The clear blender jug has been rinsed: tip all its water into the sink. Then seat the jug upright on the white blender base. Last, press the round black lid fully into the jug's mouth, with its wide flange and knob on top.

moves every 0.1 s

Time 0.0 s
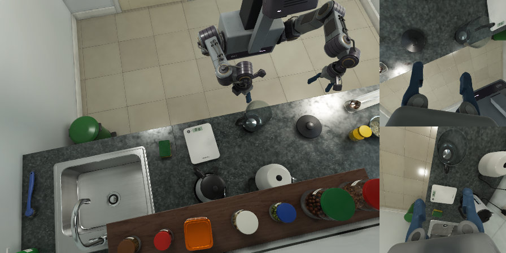C572 R554735362514599499564490424072e518704411 L642742374481597486410488542072e647702439

hold
B498503497
B494510488
B489521476
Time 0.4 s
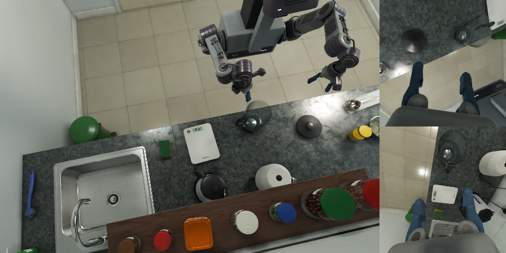C572 R553735364514599499562490422072e519704413 L642742375480597487411488544072e649702439

B483532464
B479541454
B476547446
B473553440
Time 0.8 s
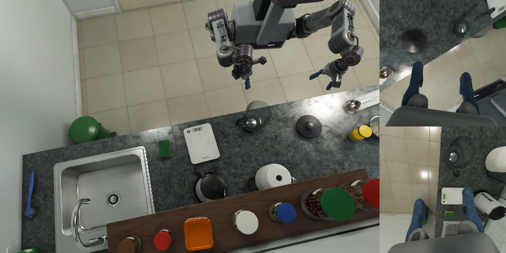C572 R556735381514599497550490414072e527704433 L645742379479597490419488557072e659702441

B472556436
B472557434
B472557435
B473554439
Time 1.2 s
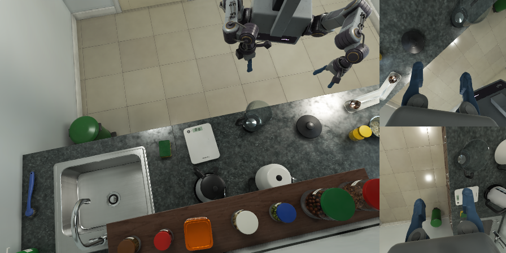C572 R562735404513599494532490406072e545704459 L649742383477597495432488572072e675702441

B475548445
B479541452
B483533461
B487524472
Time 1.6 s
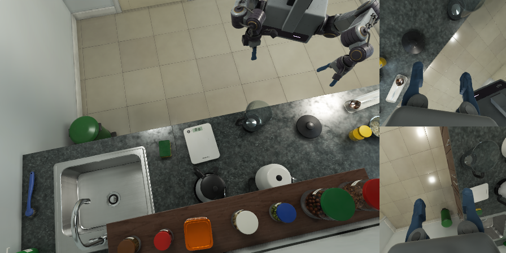C572 R569735418512599492519490402072e561704477 L653742385477597498442488581072e688702439

B493514484
hold
hold
hold
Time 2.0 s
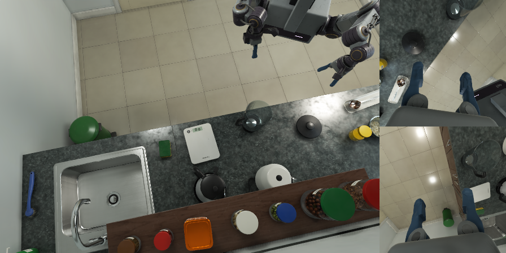C572 R570735419512599492517490402072e564704480 L652742385476597498444488582072e690702438

hold
hold
hold
R499502498500502499465
R499504495500504497500
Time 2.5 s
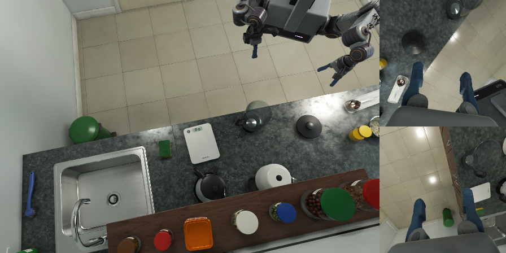C572 R570735419512599492517490402072e564704479 L653742385476597498444488582072e690702439

R497507490500507495500e500502497
R496510486500509493500
R494513482499512490500
R493515478498515488500
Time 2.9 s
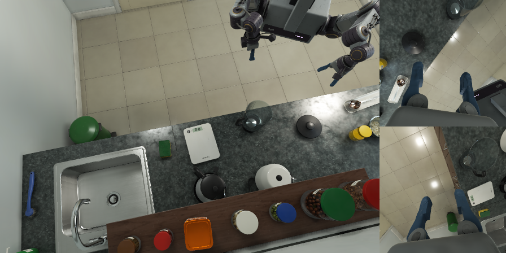C572 R569738415519598490506489401041e563705478 L653742385476597498444488582072e690702439

R492517476499517487500
R492518475499517487500
R492518474499518486500
R492518474498518486500
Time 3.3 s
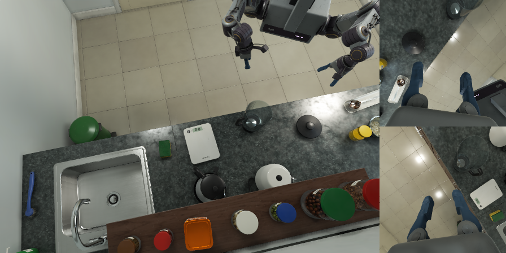C572 R566745406532593484483489402037e559710473 L653742385476597498444488582072e690702439

R492518474498518486500
R492518474498518486500
R492517474499518486500
R491517473499518486500
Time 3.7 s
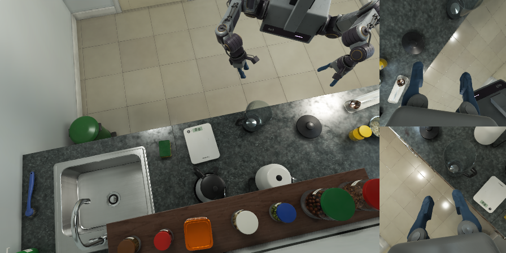C572 R563751397544586475461493408037e555715470 L653742385476597498444488582072e690702439

R491518473499518487500
R491518473498518487500
R492518474498518486500
R491518474498518486500
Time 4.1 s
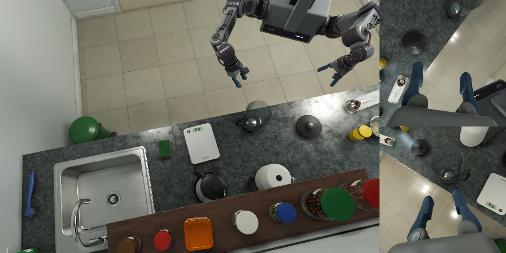C572 R560757387551578464442500419037e551720467 L653742385476597498444488582072e690702439

R491518474499518486500
R491519473499519487500
R493522474499519488500
R495527475498518490500
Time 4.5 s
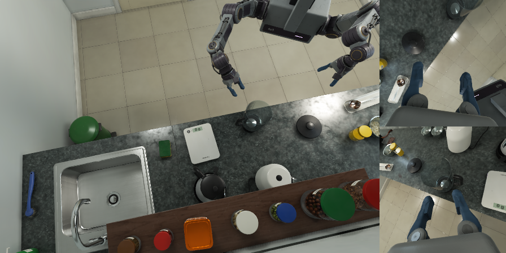C572 R557764378553569452426511434037e548727464 L653742385476597498444488582072e690702439

R497533477498518493500
R499539478499519495500
R501544480499519497500
R503548481499519499500
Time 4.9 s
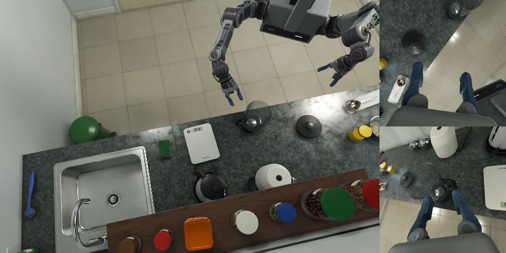C572 R557777370547565440414516451037e550729461 L653742385476597498444488582072e690702439

R504549482499518500500
R504549483500518501500
R503544485500516501500
R503537487500514501500
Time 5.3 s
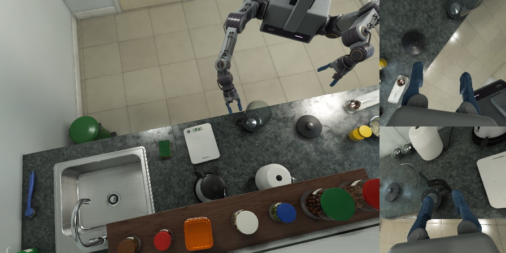C572 R558794364533565431406516470037e554733456 L653742385476597498444488582072e690702439

R502528490500511500500
R502520493500508500500
R501511496
hold
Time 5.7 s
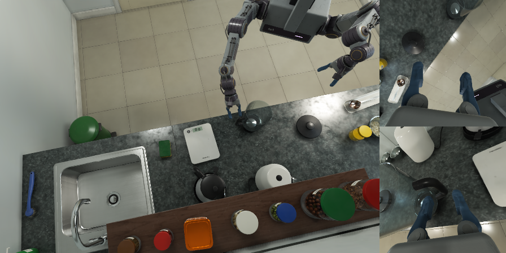C572 R559802361525565428403516480037e556737453 L653742385476597498444488582072e690702439

hold
hold
R501502498
R503505494
R505510488e500517494
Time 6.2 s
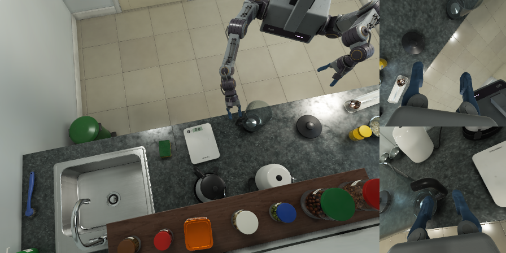C572 R559803360525565428403516481037e556738452 L653742385476597498444488582072e690702439

R506514484499500500500e500524492
R506516482
R507517482
R506514484
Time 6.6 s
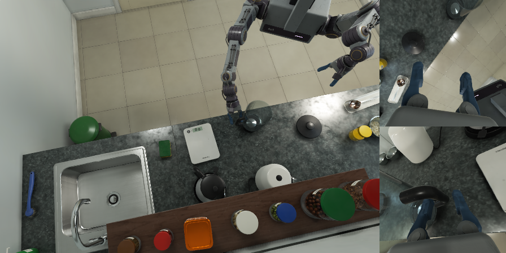C572 R561809354525564428403516480037e557748449 L653742385476597498444488582072e690702439

R505510489
R502505494
R501502497500501500500
hold
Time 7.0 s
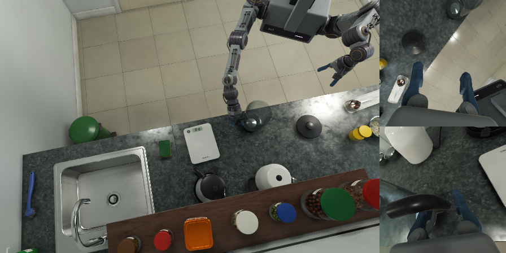C572 R562811351525564428403516481037e559753447 L653742385476597498444488582072e690702439

hold
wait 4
R499500500
hold
hold
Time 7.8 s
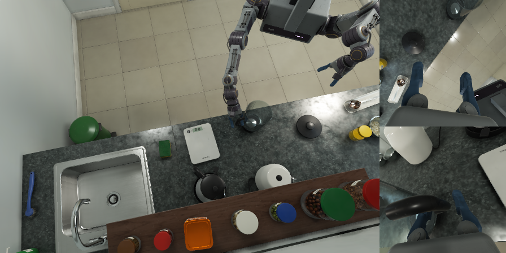C572 R562811351525564428403516481037e559753447 L653742385476597498444488582072e690702438

hold
R500500500500500500463
hold
hold
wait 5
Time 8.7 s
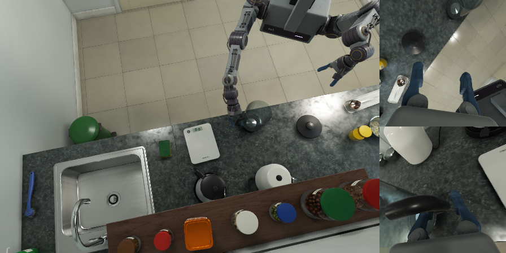C572 R562811351525564428403516481025e559753447 L653742385476597498444488582072e690702438

hold
hold
hold
hold
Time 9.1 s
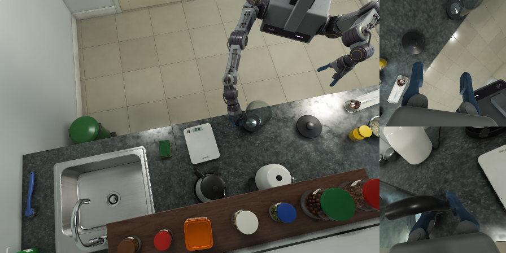C572 R562811351524564427403515481013e559753447 L653742385476597498444488582072e690702438

hold
R501497500
R500493500
R499484501
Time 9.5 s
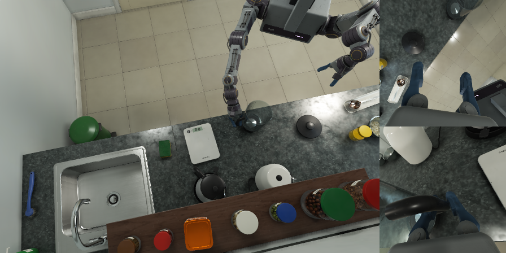C572 R562811351524565427403514481013e559752447 L653742385476597498444488582072e690702438

R496475503
R489466508500499497500
R481460515
R472460523501498497500
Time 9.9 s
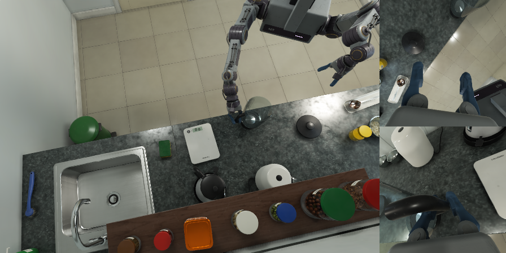C572 R559801353523564427403513480013e557744450 L653742385476597498444488582072e690702439

R465463530
R460467534501498497500
R457469536501498497500
R456469537502497497500
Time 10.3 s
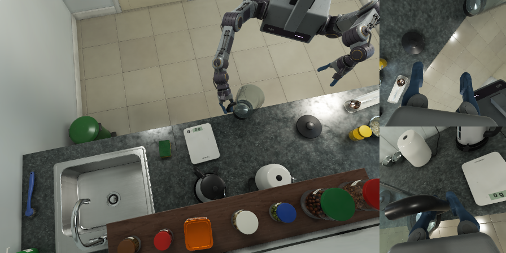C572 R546790365525564427403513478013e548733460 L653742386476597498444488582072e690702438

R455470537502497497500
R459472534
R465476530501498498500
R474481522
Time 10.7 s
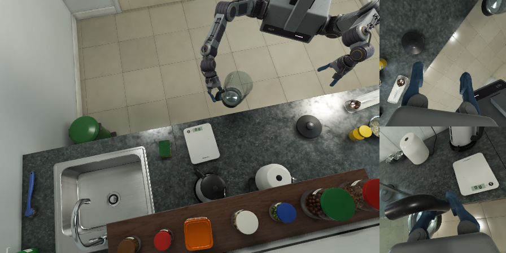C572 R531781377527564428404513475013e541728471 L653742386476597498444488582072e690702438

R482486515
R489491509
R495495504
hold
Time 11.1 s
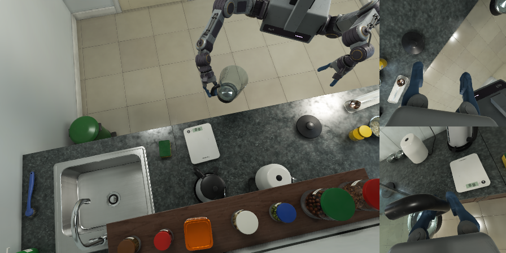C572 R526777381527564429404513475013e539727474 L653742385476597498444488582072e690702439

hold
R500498500502500496500 B501499500
B503497500
R499497501502500496500 B506495500
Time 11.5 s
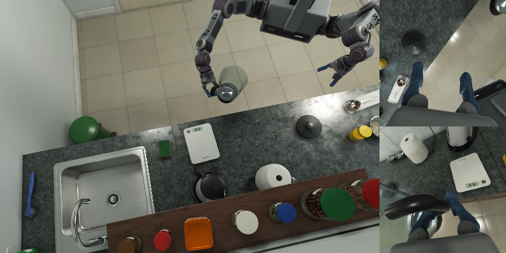C572 R526778381528565429404514475013e538727474 L652742385476597498444488582072e689702438

B510491501
R500498500502500496500 B515486501
B520482501
B525479500
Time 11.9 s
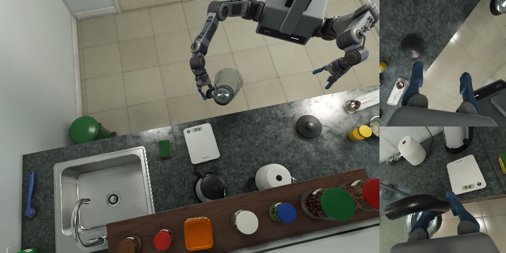C572 R519778377529565430404515475013e530728469 L645742381476597498443488581072e682702434

B528476501
B532473501
R500497501 B535469501
B538466501
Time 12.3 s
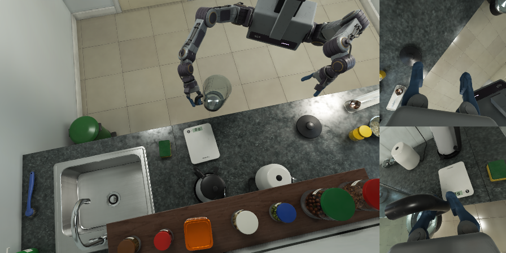C572 R503778367529565430405515475013e515728460 L630742372476597498443488581072e667702425

B542463501
B545461501
B547459502
B549458502
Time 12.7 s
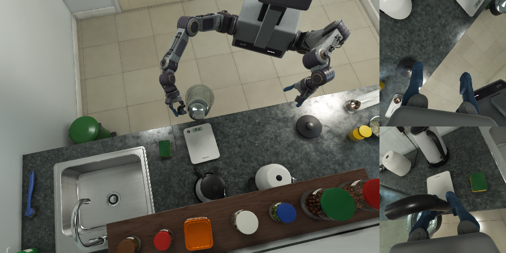C572 R481777353529565430405515474013e492727446 L608742359476597498443488581072e644702412

B551456502
B552454501
B553453501
B554453502
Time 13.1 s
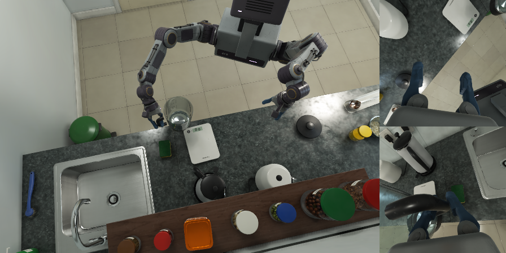C572 R455778337530565430405515474013e466727431 L582742343476597498442488581072e618702397

B555453502
B555452502
B554452502
B553453502
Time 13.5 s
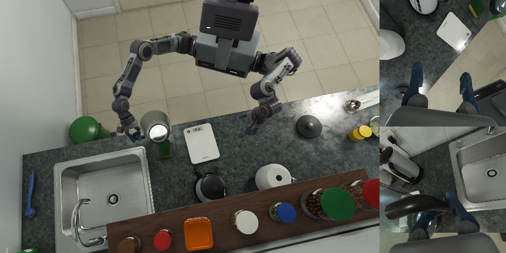C572 R429777320530565430405515473013e439727413 L555742327476597498442488580072e591702381

B552455501
B551456501
B549458501
B546460502
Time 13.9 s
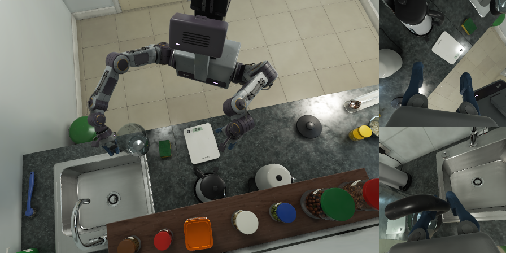C572 R403777304530565430405515473013e413727397 L530742311476597498442488580072e566702365

B544462502
B541464501
B538466501
B535469501
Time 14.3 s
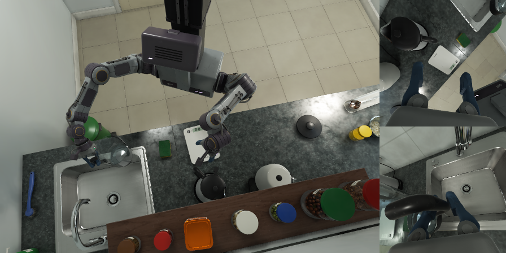C572 R383777291531565430405515472013e393727384 L509742299476597497441488580072e545702353

B531473501
B527476501
B523480501
B519484500
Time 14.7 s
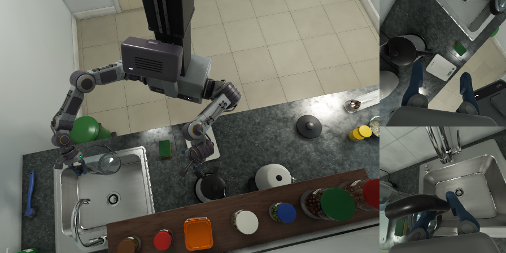C572 R369777282531565430405515472013e379727375 L496742290476597497441488580072e531702345

B515487500
B511491501
B506495501
hold
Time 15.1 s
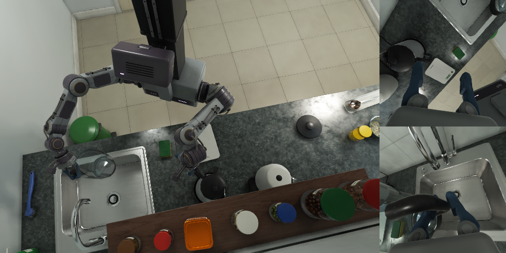C572 R364777278531565430405515472013e373727372 L490742287476597497441488580072e526702341

hold
hold
hold
R495497500501501499500
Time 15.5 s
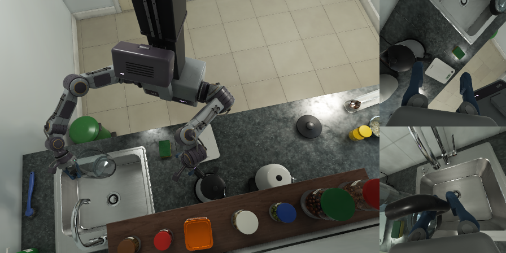C572 R364777278531565430405515472013e373727372 L491742287477597497441488580072e526702341

R490497501500502501500
R482496502499504505500
R475496502498506507500
R467495503496509510500
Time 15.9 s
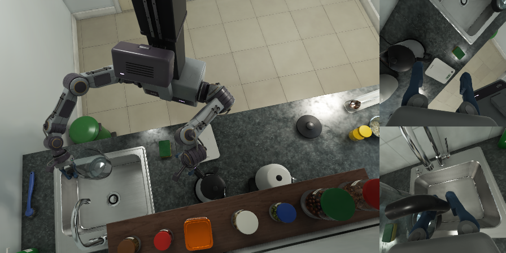C572 R359777279523565428403507476013e374726372 L491742287476597497441488580072e526702341

R460494503495510513500
R456494504495511515500
R454493504494511516500
R455493505494512516500
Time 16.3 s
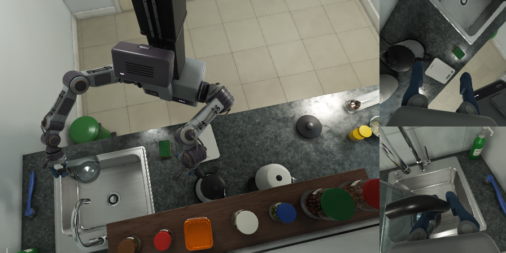C572 R344776280500562421402485489013e374724374 L491742287476597497441488580072e526702341

R457493505494511516500
R464493504494510517500
R473492503495508517500
R487491502495505518500
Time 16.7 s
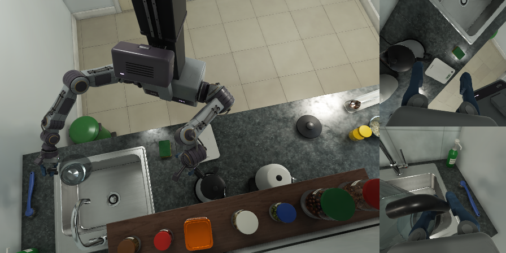C572 R330774281476552418408461502012e376723373 L490742287476597497441488580072e526702341

R499490501496503518500e515487495
R511490501497500519500
R520490500498498520500
R523491500498497520500
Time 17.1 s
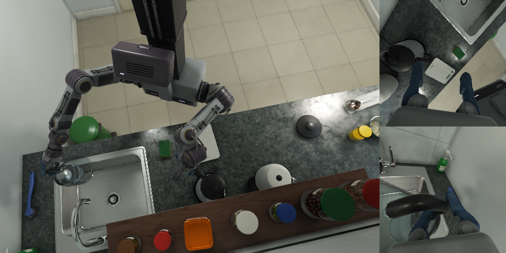C572 R333772281462540417422438506012e382718371 L491742287477597497441488580072e526702341

R522494500499497520500
R520496499499497521500
R518498499499496521500
R517499500498496521500
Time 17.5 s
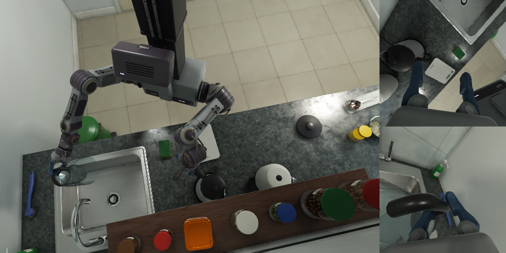C572 R340771281456527414442419505011e389715368 L491742287477597497441488580072e526702341

R516500500498496520500
R516501500498496520500
R516503500499496520500
R516504500499496520500
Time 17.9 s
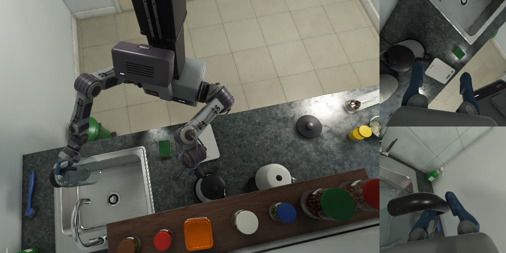C572 R346771281455513412464407505011e393716364 L491742287477597497441488580072e526702341

R516505500499497519500e516510482
R516505500499497519500e516511482
R517505500499497519500
R519505501499497519500
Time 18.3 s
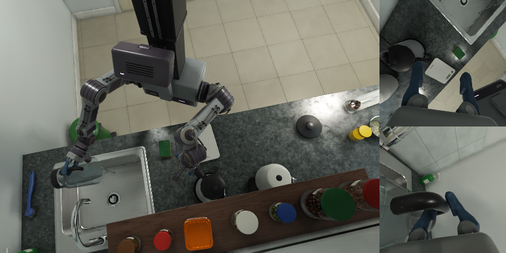C572 R352774282457502410486401505011e398719358 L491742287477597497441488580072e526702341

R521504501499497519500
R523502501498498519500
R525501501498499519500
R527499502497499519500
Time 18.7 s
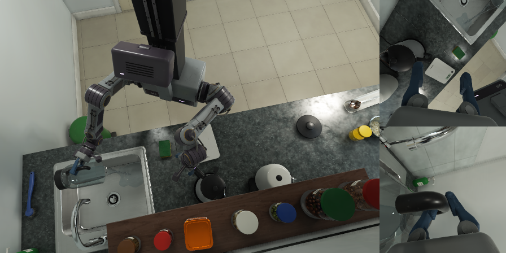C572 R361775282460490409509401506011e401722355 L491742287477597497441488580072e526702341

R529498503497498519500
R530496503497498519500
R529496502498498518500
R526496502498499516500
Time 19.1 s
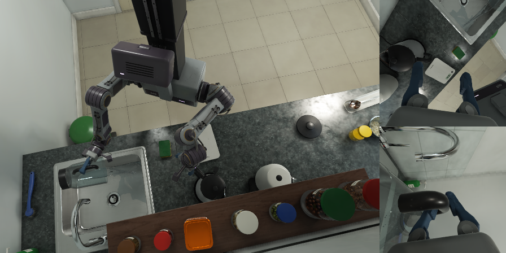C572 R371775284465479409531406509011e401723354 L491742287477597497441488580072e526702341

R523496502498499514500
R517496501498499511500
R512497500499499508500
R506497500499499505500
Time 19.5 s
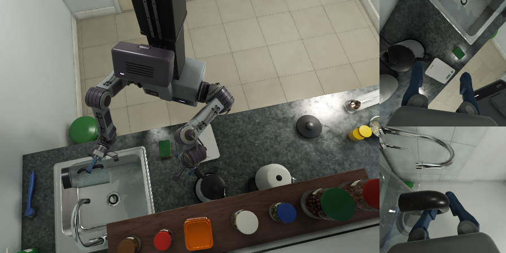C572 R378774284469473409544411511011e401724354 L491742287477597497441488580072e526702341

hold
hold
hold
hold
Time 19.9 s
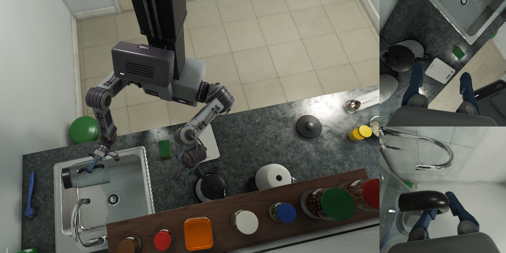C572 R379774284470473409544411512011e401724354 L490742287476597497441488580072e526702341

hold
R495498498500500500500
R490498498500501497500
R483498497500501493500
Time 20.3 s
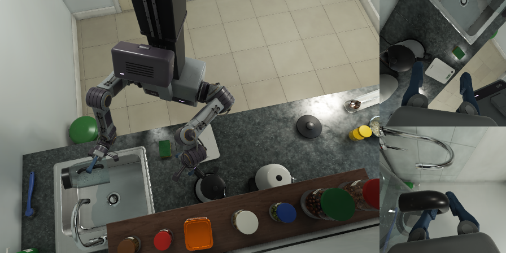C572 R378774284469474408542410511011e402724354 L491742287477597497441488580072e526702341

R475499497501501489500
R468499496502501485500
R464499496502502482500
R462498496502503481500
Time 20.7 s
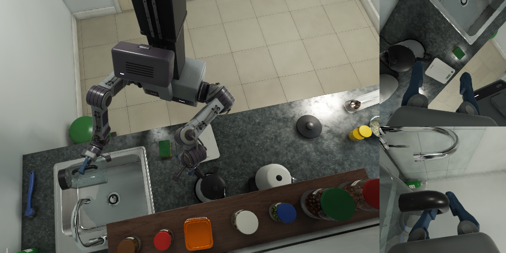C572 R368774283464483408523403509011e402722355 L491742287476597497441488580072e526702341

R463498497502503480500
R466496498502503480500e494498504
R469496498502504480500e491497506
R474495499502504480500e488494509
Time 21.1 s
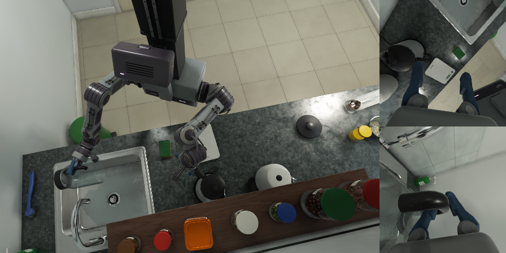C572 R355774282458497409496400505011e401720357 L491742287476597497441488580072e526702341

R477493499502505480500e484492513
R480493500502505480500
R481492500501505480500
R481493500501504479500
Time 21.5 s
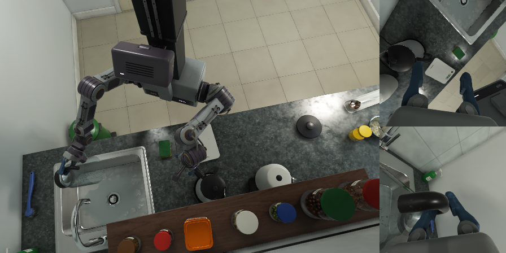C572 R348772282453511412470405503010e395716363 L491742287476597497441488580072e526702341

R481493499501504480500
R481493500501504480500
R482493500501504480500
R483492500501504479500
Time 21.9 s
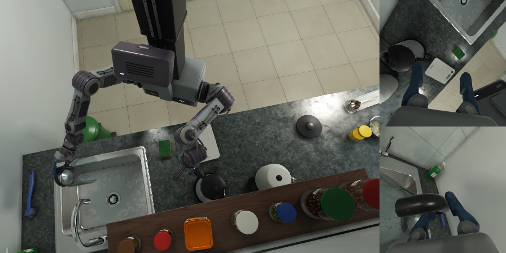C572 R341771282454525415447415504010e389715368 L491742287476597497441488580072e526702341

R484491499502504478500
R490487499503503478500
R497482499503501478500
R507476499503499478500
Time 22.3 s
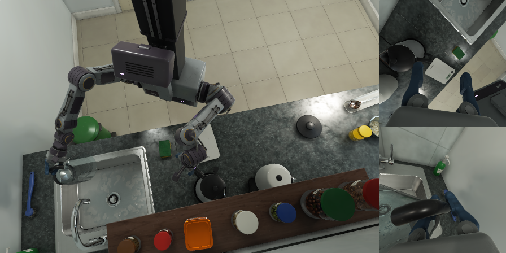C572 R337767282460539417426432504010e385714373 L490742287476597497441488580072e526702341

R515471498503498479500
R522466498504497479500
R525464497504496479500
R527462497504495479500
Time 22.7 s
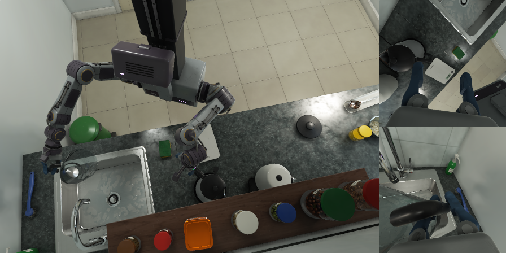C572 R344756281475552418411455498010e385711378 L491742287476597497441488580072e526702341

R527462497504495479500
R528462497504495479500
R528462496504495478500
R529462496504495478500
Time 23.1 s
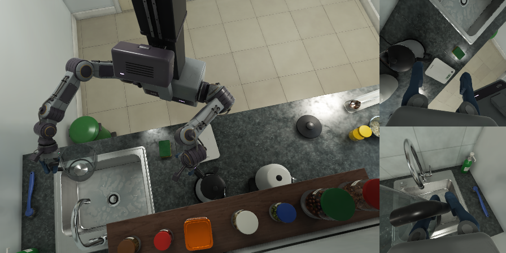C572 R354743280495560420403480490010e384710380 L490742287476597497441488580072e526702341

R528462496504495478500
R526465497504495480500
R522470498503496483500
R517477498502497487500
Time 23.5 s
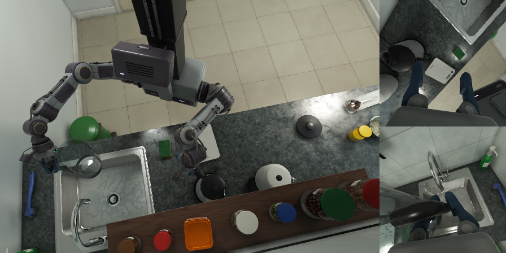C572 R363731279515563424401505484010e383713378 L490742287477597497441488580072e526702341

R511484498502498491500
R506491499501499494500
hold
hold
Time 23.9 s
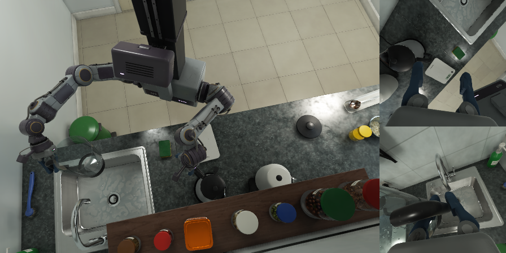C572 R366727279521562425402511483010e383714376 L490742287477597497441488580072e526702341

hold
hold
hold
B499502501
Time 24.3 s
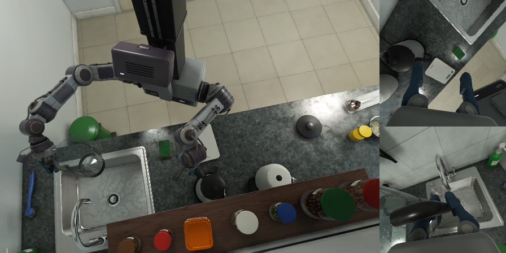C572 R366727279521562424402511483010e383714376 L490742287476597497441488580072e526702341

B497506502
B495512505
B493518508
R502499500 B490525511
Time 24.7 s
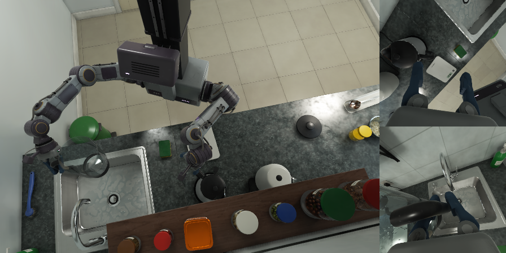C572 R373727278522562425402511481010e388714375 L497742288477597497440488579072e532702342

R501499500501500497500 B487531513
B484536515
B482541517
B481545519
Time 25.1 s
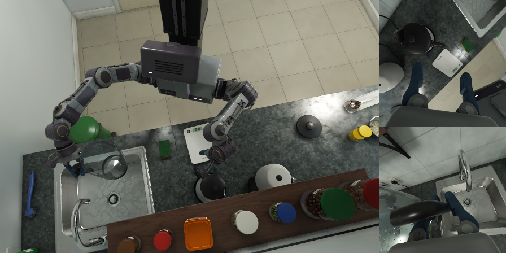C572 R395727275526562426403512477010e406714373 L519742291477597496436488576072e551702347

B479550521
R501499501 B477554523
B475557525
B473560526
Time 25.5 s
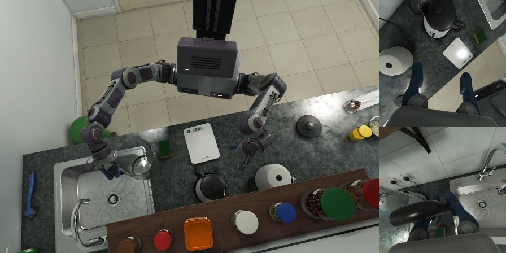C572 R430727273531562428405512470010e434714371 L552742297477597494431488571072e580702355

B473562526
B472564527
B471565528
R500499501501500497500 B471565528
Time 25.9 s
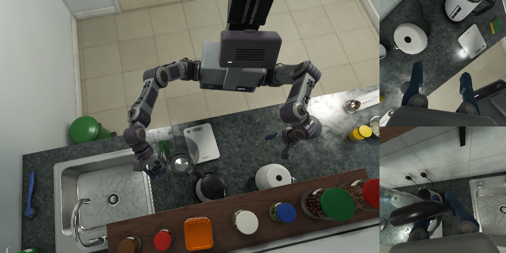C572 R471727273537562431408512462010e467714372 L591742308477597492425488565072e614702369

R500499501 B472565528
B472564528
B472563527
B473561526
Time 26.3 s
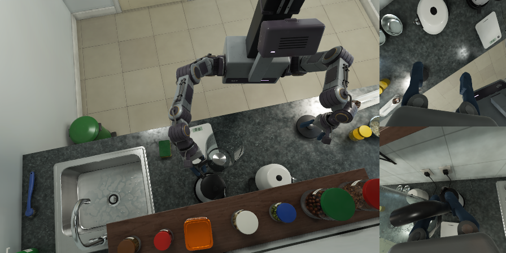C572 R513727278543562434412513455010e500714375 L629742322478597490420488559072e647702385

B475559525
B476556524
B477552522
B479548520
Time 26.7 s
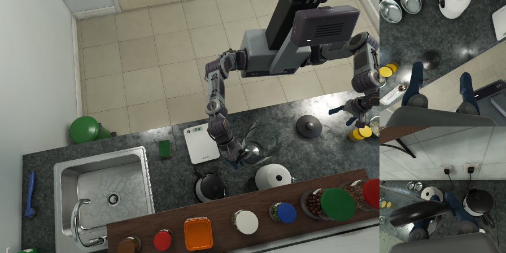C572 R549727284548562438415513448010e528714380 L661742337479597489416488553072e675702401

B482543518
B484538517
B486533514
B488528512
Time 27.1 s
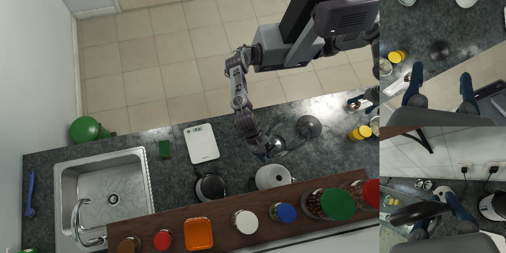C572 R573727290551562440418513444010e548714385 L683742349480597488413488548072e693702413

B491522509
B493516507
B496509504
hold
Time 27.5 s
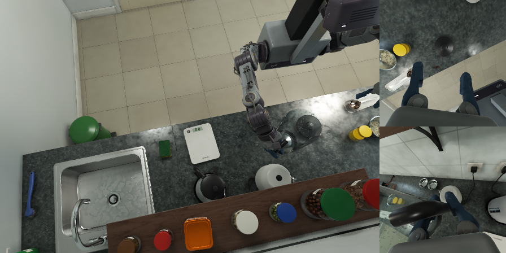C572 R584727294552562441419513442010e556714388 L692742355480597487412488546072e701702419

hold
hold
hold
R500499500
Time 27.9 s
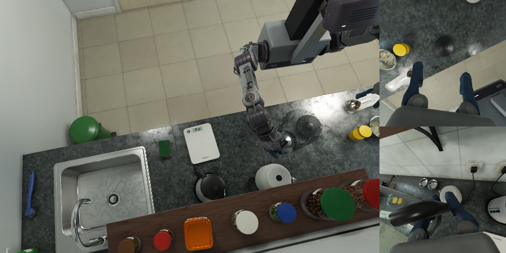C572 R583727293552562441419513442010e556714388 L692742355480597488412488546072e700702419

R499504497502502498500
R499511493502505498500
R498523488503510498500
R497533483504514498500
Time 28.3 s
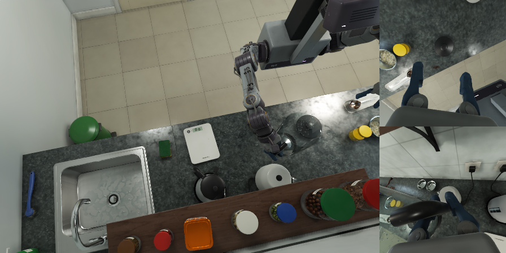C572 R583731291549562439416513447010e556715387 L692742355480597487412488546072e700702419

R497541479504517498500
R497544478504519498500
R497546477504520498500
R496546477504520498500
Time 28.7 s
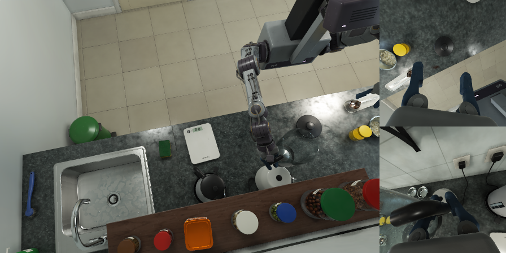C572 R582747283534564431407515467010e560717384 L692742355480597488412488546072e700702419

R497545477504519498500e511521481
R497542477503517498500e511525479
R499536479503513497500e511527480
R500529481502509497500e512527482
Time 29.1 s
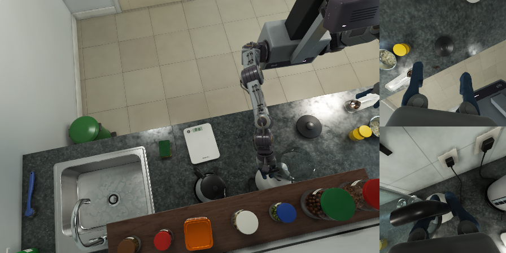C572 R581763274519567428402516488010e565725376 L692742355480597488412488546072e701702419

R501519486501505498500e509522487
R501510490e505517492
R501503495
hold
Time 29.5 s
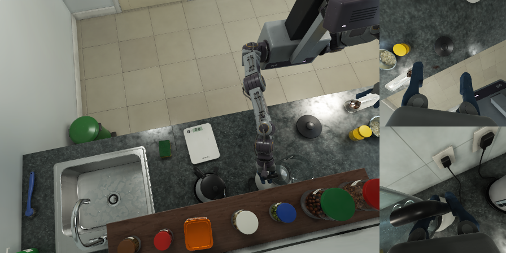C572 R581769270516567427401515493010e568732372 L692742355480597487412488546072e700702419

hold
hold
R500500498500501497500
R501501497499501496500
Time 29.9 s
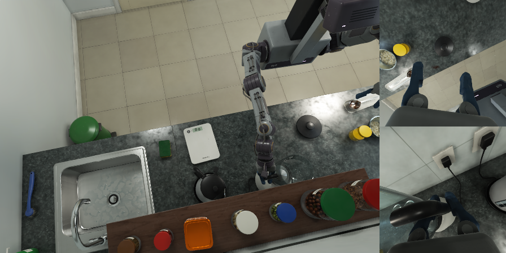C572 R581769270516567427402516493010e568732372 L692742355480597487412488546072e700702419

R502503495499500496500
R502504494
R501505495499500497500
R501505497
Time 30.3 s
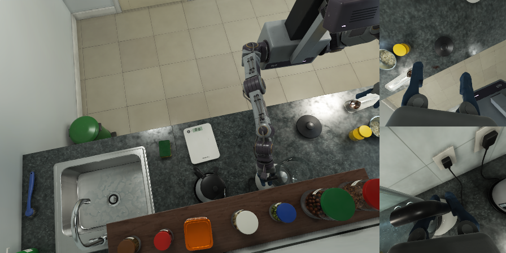C572 R582771268517565426402517493010e568735371 L692742355480597487412488546072e700702419

R500504499500500497500
R500502500
R500500500
hold
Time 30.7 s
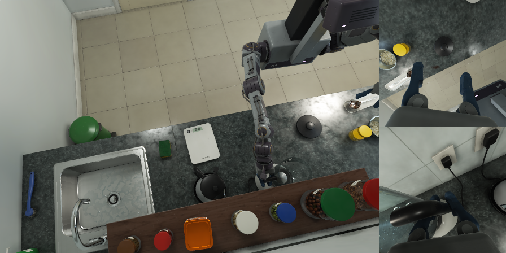C572 R582773268517565426402518493010e568736371 L692742355480597487412488546072e700702419

hold
R500500499500500500528
hold
R500500500
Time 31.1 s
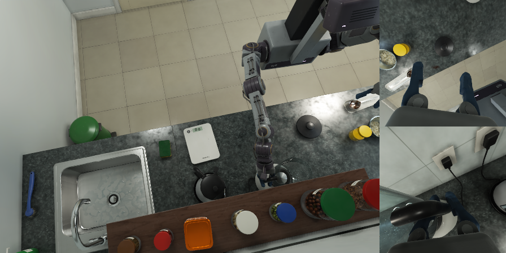C572 R582772267517564425402517493014e568736370 L692742354480597487412488546072e700702419

R500501501500500499500
R500501501
hold
hold
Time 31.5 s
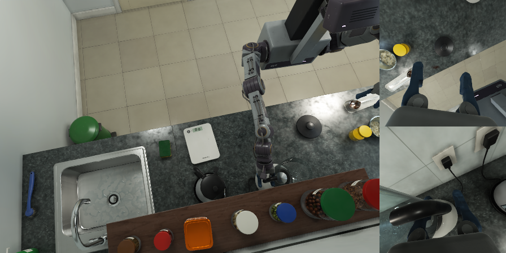C572 R582773268517564425402518493038e568735371 L692742354480597487412488546072e700702419

hold
R499499502
R499496505
R497490511
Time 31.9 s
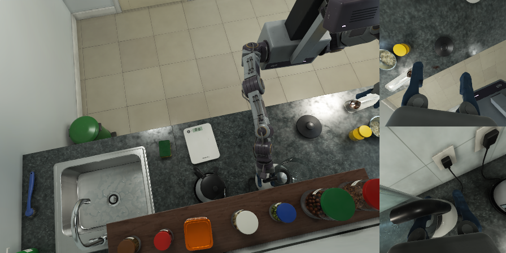C572 R582772268517564425402518492038e567734371 L692742354480597487412488546072e700702419

R495484518
R494480523
R494478526501499501500
R495480523
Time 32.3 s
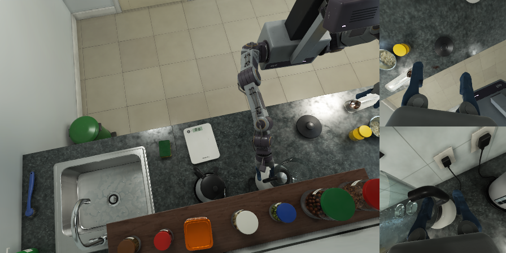C572 R580766276517564425402517492038e560725377 L692742354480597487412488546072e700702419

R496485518
R497491512
hold
R499498502
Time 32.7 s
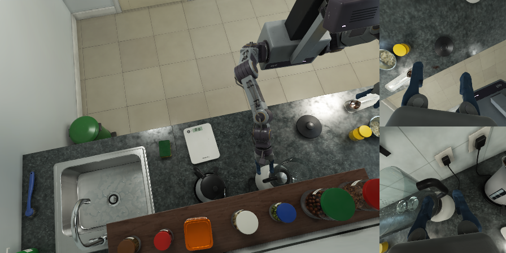C572 R579762281517565426402517492038e557721381 L692742354480597487412488546072e700702419

hold
hold
hold
R498503505500498500534
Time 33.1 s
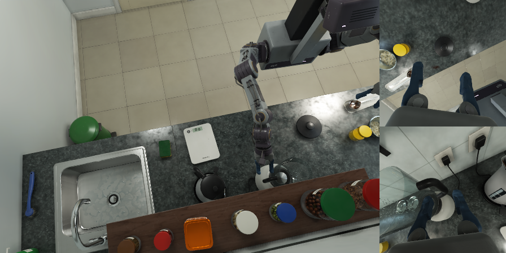C572 R579762281517565426402517492038e557721381 L692742354480597487412488546072e700702419

R496506511500495500500
R492510520500491500500
R492514528500487500500
R497520536500483500500
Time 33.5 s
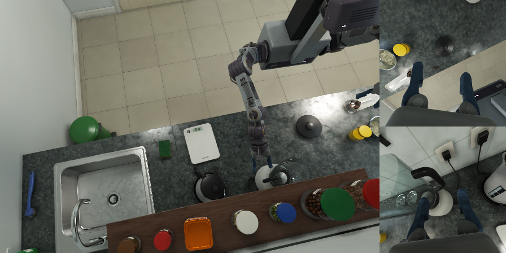C572 R577765287524565428403516483059e549720386 L692742354480597487412488546072e700702419

R506523540499480500500
R521525541498480499500
R534526539498480499500
R545526538497481499500
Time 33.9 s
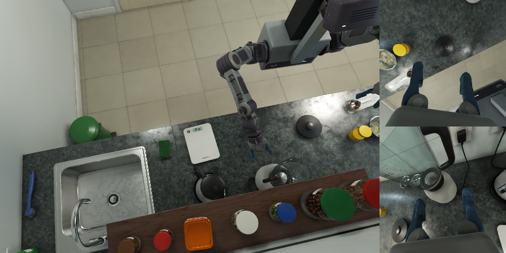C572 R582773301540563434410516460072e539722392 L692742355480597487412488546072e700702419

R551526537497481499500
R554526536496482499500
R555526536496482499500
R555526536496482499500
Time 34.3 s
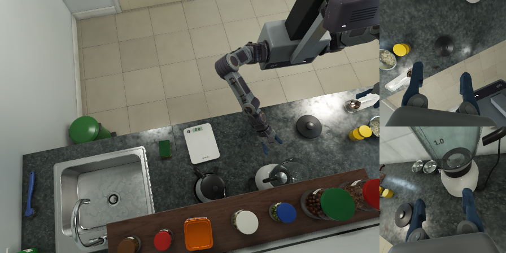C572 R601782313554560441421514441072e538724391 L692742354480597488412488546072e700702419

R555526536496481500500
R555526536496481500500
R555526536496482499500
R554526537497482499500
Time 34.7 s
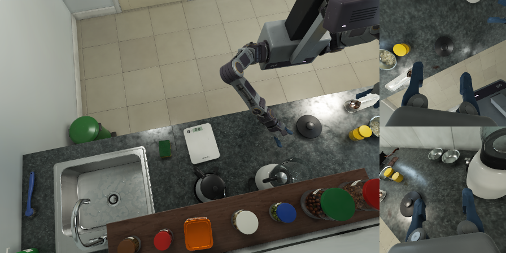C572 R621792326566557452436510424072e544727384 L692742354480597488412488546072e700702419

R554526537497482499500
R555526537496481499500
R555526536496482499500
R554526537496482499500
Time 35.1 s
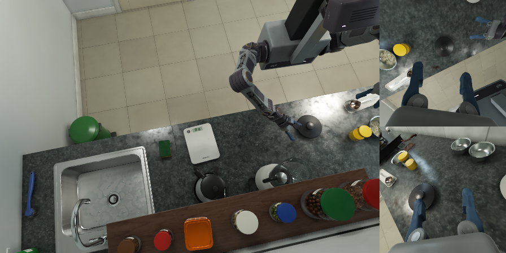C572 R640801338576555465454507412072e555731376 L692742354480597488412488546072e700702419

R554526537496482499500
R553527536496482499500
R552528533496483499500
R549531527497486499500
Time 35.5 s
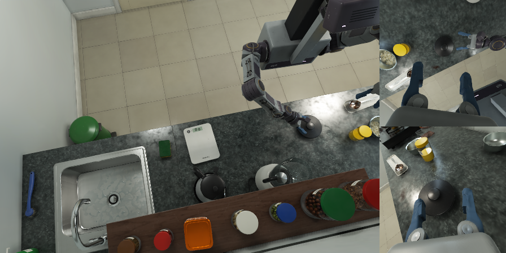C572 R659811351582553479474502404072e570739369 L692742354480597488412488546072e700702419

R545533520498490499500
R537533512499493500500
R529532506
R519527502
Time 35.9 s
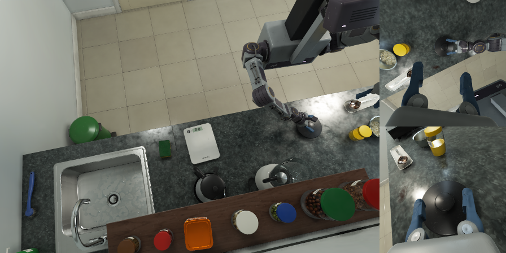C572 R673822356584552486484501401072e583750367 L692742354480597488412488546072e700702419

R511522501
R505515500
R502510500
hold
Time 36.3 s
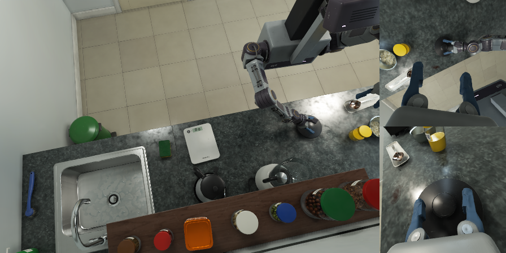C572 R676828356584552487484501401072e587756367 L692742354480597487412488546072e700702419

R501502500
hold
hold
hold
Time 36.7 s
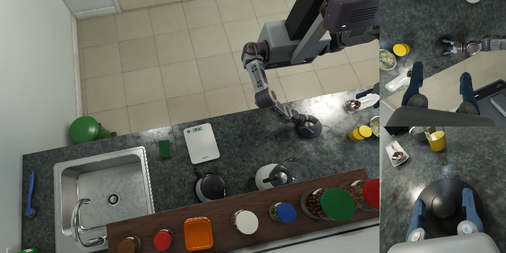C572 R676829356584552487484501401072e587757367 L692742354480597487412488546072e700702419

R500502500500500500486
R500504501500500500460
R500504501500500500460
R500502501499500500460
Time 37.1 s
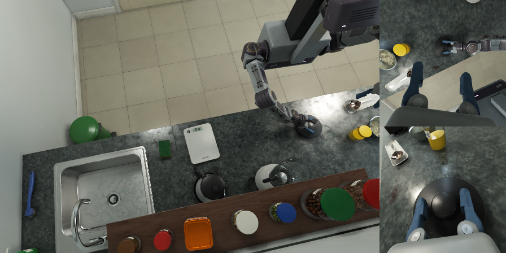C572 R676830356584552487484501401059e587757367 L692742354480597487412488546072e700702419

R500501500500500500460
R499500500500500500460
R499500500500500500490
R500500500500500500490
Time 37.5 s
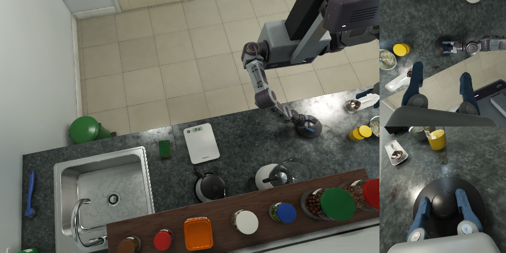C572 R676830356584552486484500401049e587758367 L692742354480597487412488546072e700702419

R500496500500500500490
R500491499
R498479497500501500500e498480501
R496469494500503500500
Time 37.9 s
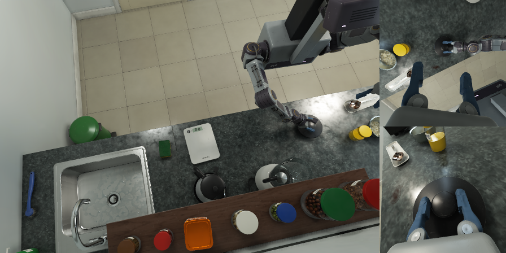C572 R675827356584552486483500401049e586755367 L692742355480597487412488546072e700702419

R493457488500507500500
R489450480500511499500
R485445473500514499500
R481445468500517500500
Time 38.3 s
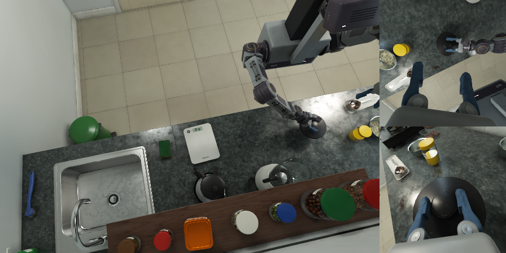C572 R672810350582552476472500404049e581741368 L692742354480597487412488546072e700702419

R480444466500518500500
R479444465500519500500
R479444464500520500500
R479444464500520500500
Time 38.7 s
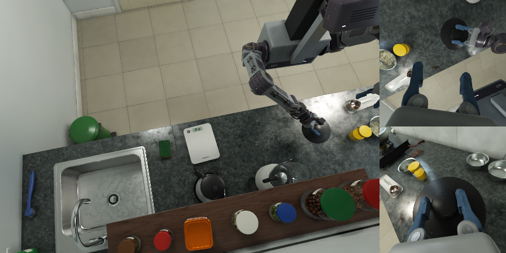C572 R664791337575552459452501413049e574728374 L692742354480597487412488546072e700702419

R479443465500520500500
R478443465500520500500
R478443465500520500500
R478444464500520500500
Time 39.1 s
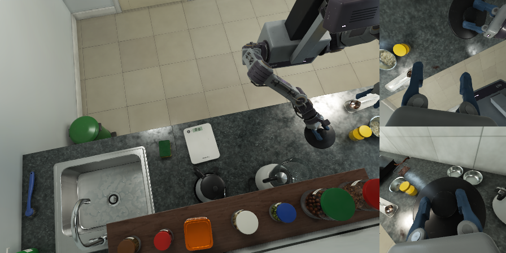C572 R656771325563552443432501426049e571718380 L692742354480597487412488546072e700702419

R478444465500520500500
R478444465500520500500
R477443466499520500500
R477445466499519500500
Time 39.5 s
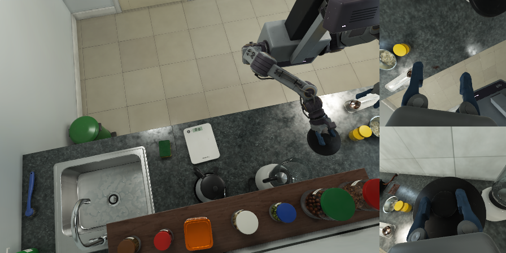C572 R648751313548553430417501444049e574712386 L692742354480597487412488546072e700702419

R475451466499517500500
R472459466500515500500
R467471466500511500500
R463483465
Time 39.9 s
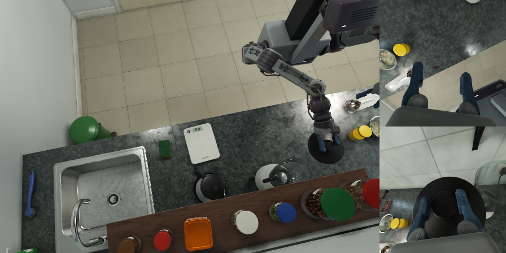C572 R639736301534553422408501460049e579710388 L692742354480597487412488546072e700702419

R460494465499503500500
R458499465
R458502465
R457502466
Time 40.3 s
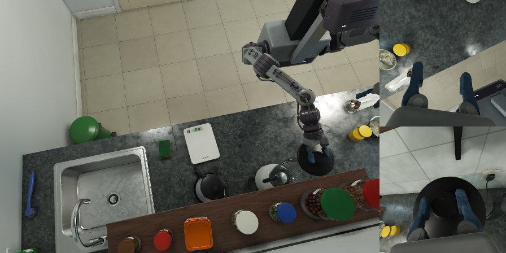C572 R624735288532552421407501462049e576714383 L692742354480597487412488546072e700702419

R460502468
R464502471
R472501477
R480501484
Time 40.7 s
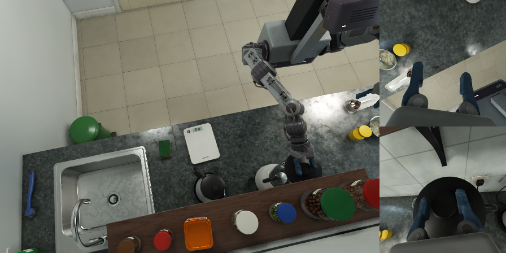C572 R611736278532552421407501462049e575720378 L692742354480597487412488546072e700702419

R489500491
hold
R499500499
hold
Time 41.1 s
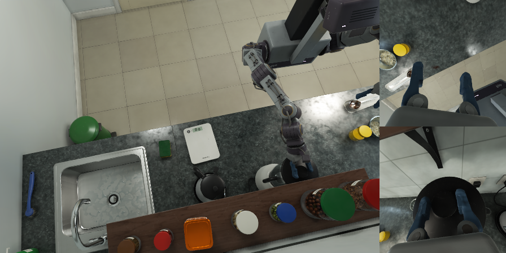C572 R608736276532552421407500463049e576722377 L692742354480597487412488546072e700702419

hold
R501503500
R501508500
R501512500
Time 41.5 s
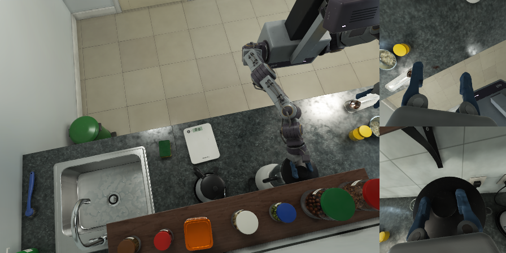C572 R608737276532552421407500463049e575722377 L692742354480597487412488546072e700702419

R501515500501500500500
R501515500
R500514500
R500512500
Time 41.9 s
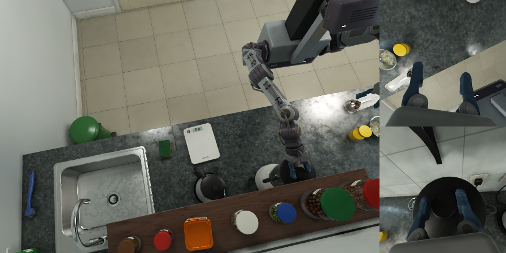C572 R609743276532553421407501463049e573723377 L692742354480597487412488546072e700702419

R500510500
hold
R500502500
R500501500
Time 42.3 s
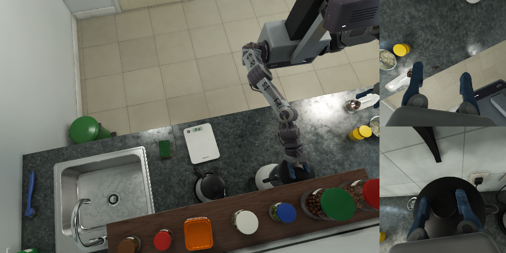C572 R609744276532552421407500463049e572723377 L692742354480597487412488546072e700702419

R500500500
hold
hold
R500500500500500499523
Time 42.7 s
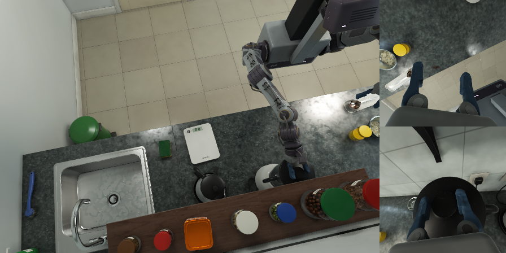C572 R609744276532553421407501463049e572723377 L692742354480597487412488546072e700702419

hold
hold
hold
hold
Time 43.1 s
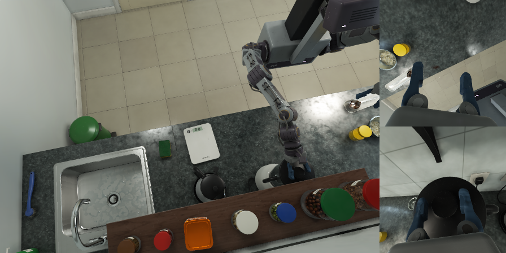C572 R609744276532552421407501463065e572723377 L692742354480597487412488546072e700702419

hold
R500499500
R499496502
R497493506
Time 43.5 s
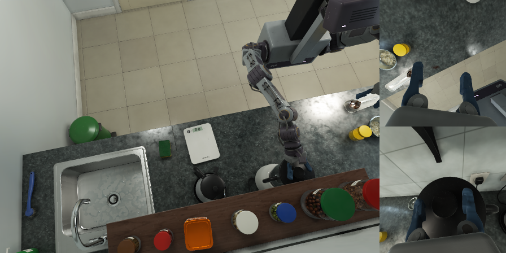C572 R609744276532552421407501463072e572723377 L692742354480597487412488546072e700702419

R494488514
R491483522e481479518
R487482532
R483483540
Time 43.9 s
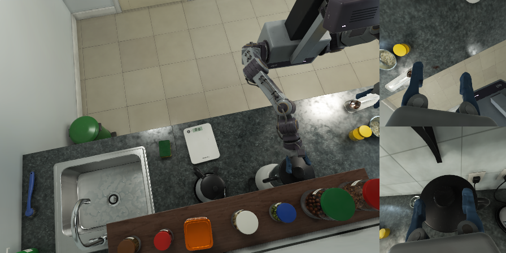C572 R606739283532552421407501463072e565717382 L692742354480597487412488546072e700702419

R481485546
R480486549
R480487548
R482488545
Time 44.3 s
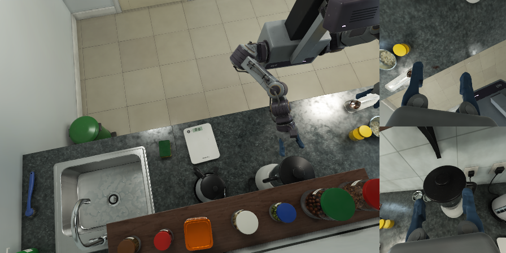C572 R599733300532551420407501463072e551711395 L692742354480597487412488546072e700702419

R486491536
R490493525
R494496514
hold
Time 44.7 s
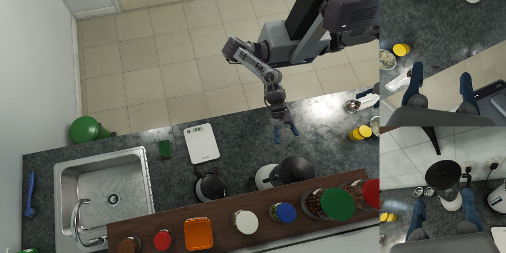C572 R595730310532552421407501463072e544710403 L692742354480597487412488546072e700702419

hold
hold
hold
hold
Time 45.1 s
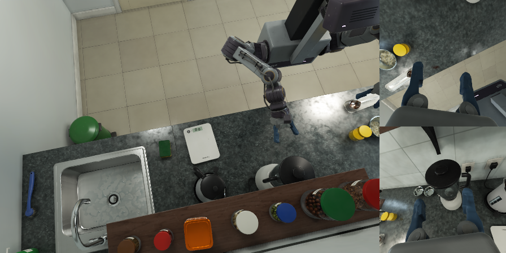C572 R594730310532552421407501463072e544710403 L692742354480597487412488546072e700702419

hold
hold
hold
hold
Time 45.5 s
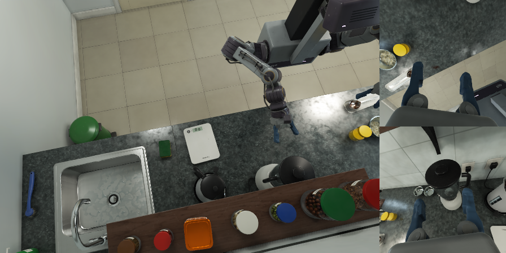C572 R594730310532552421407501463072e544710403 L692742354480597487412488546072e700702419

hold
hold
hold
hold
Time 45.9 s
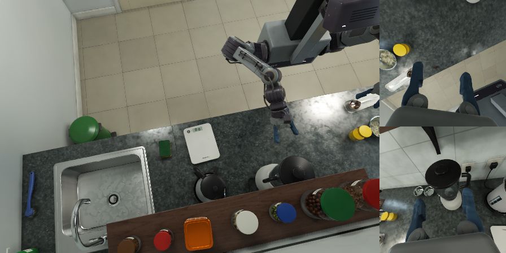C572 R594730310532552421407501463072e544710403 L692742354480597487412488546072e700702419

hold
hold
hold
hold
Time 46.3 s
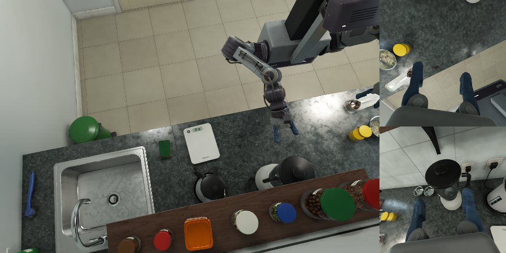C572 R594730310532552421407501463072e544710403 L692742354480597487412488546072e700702419

done
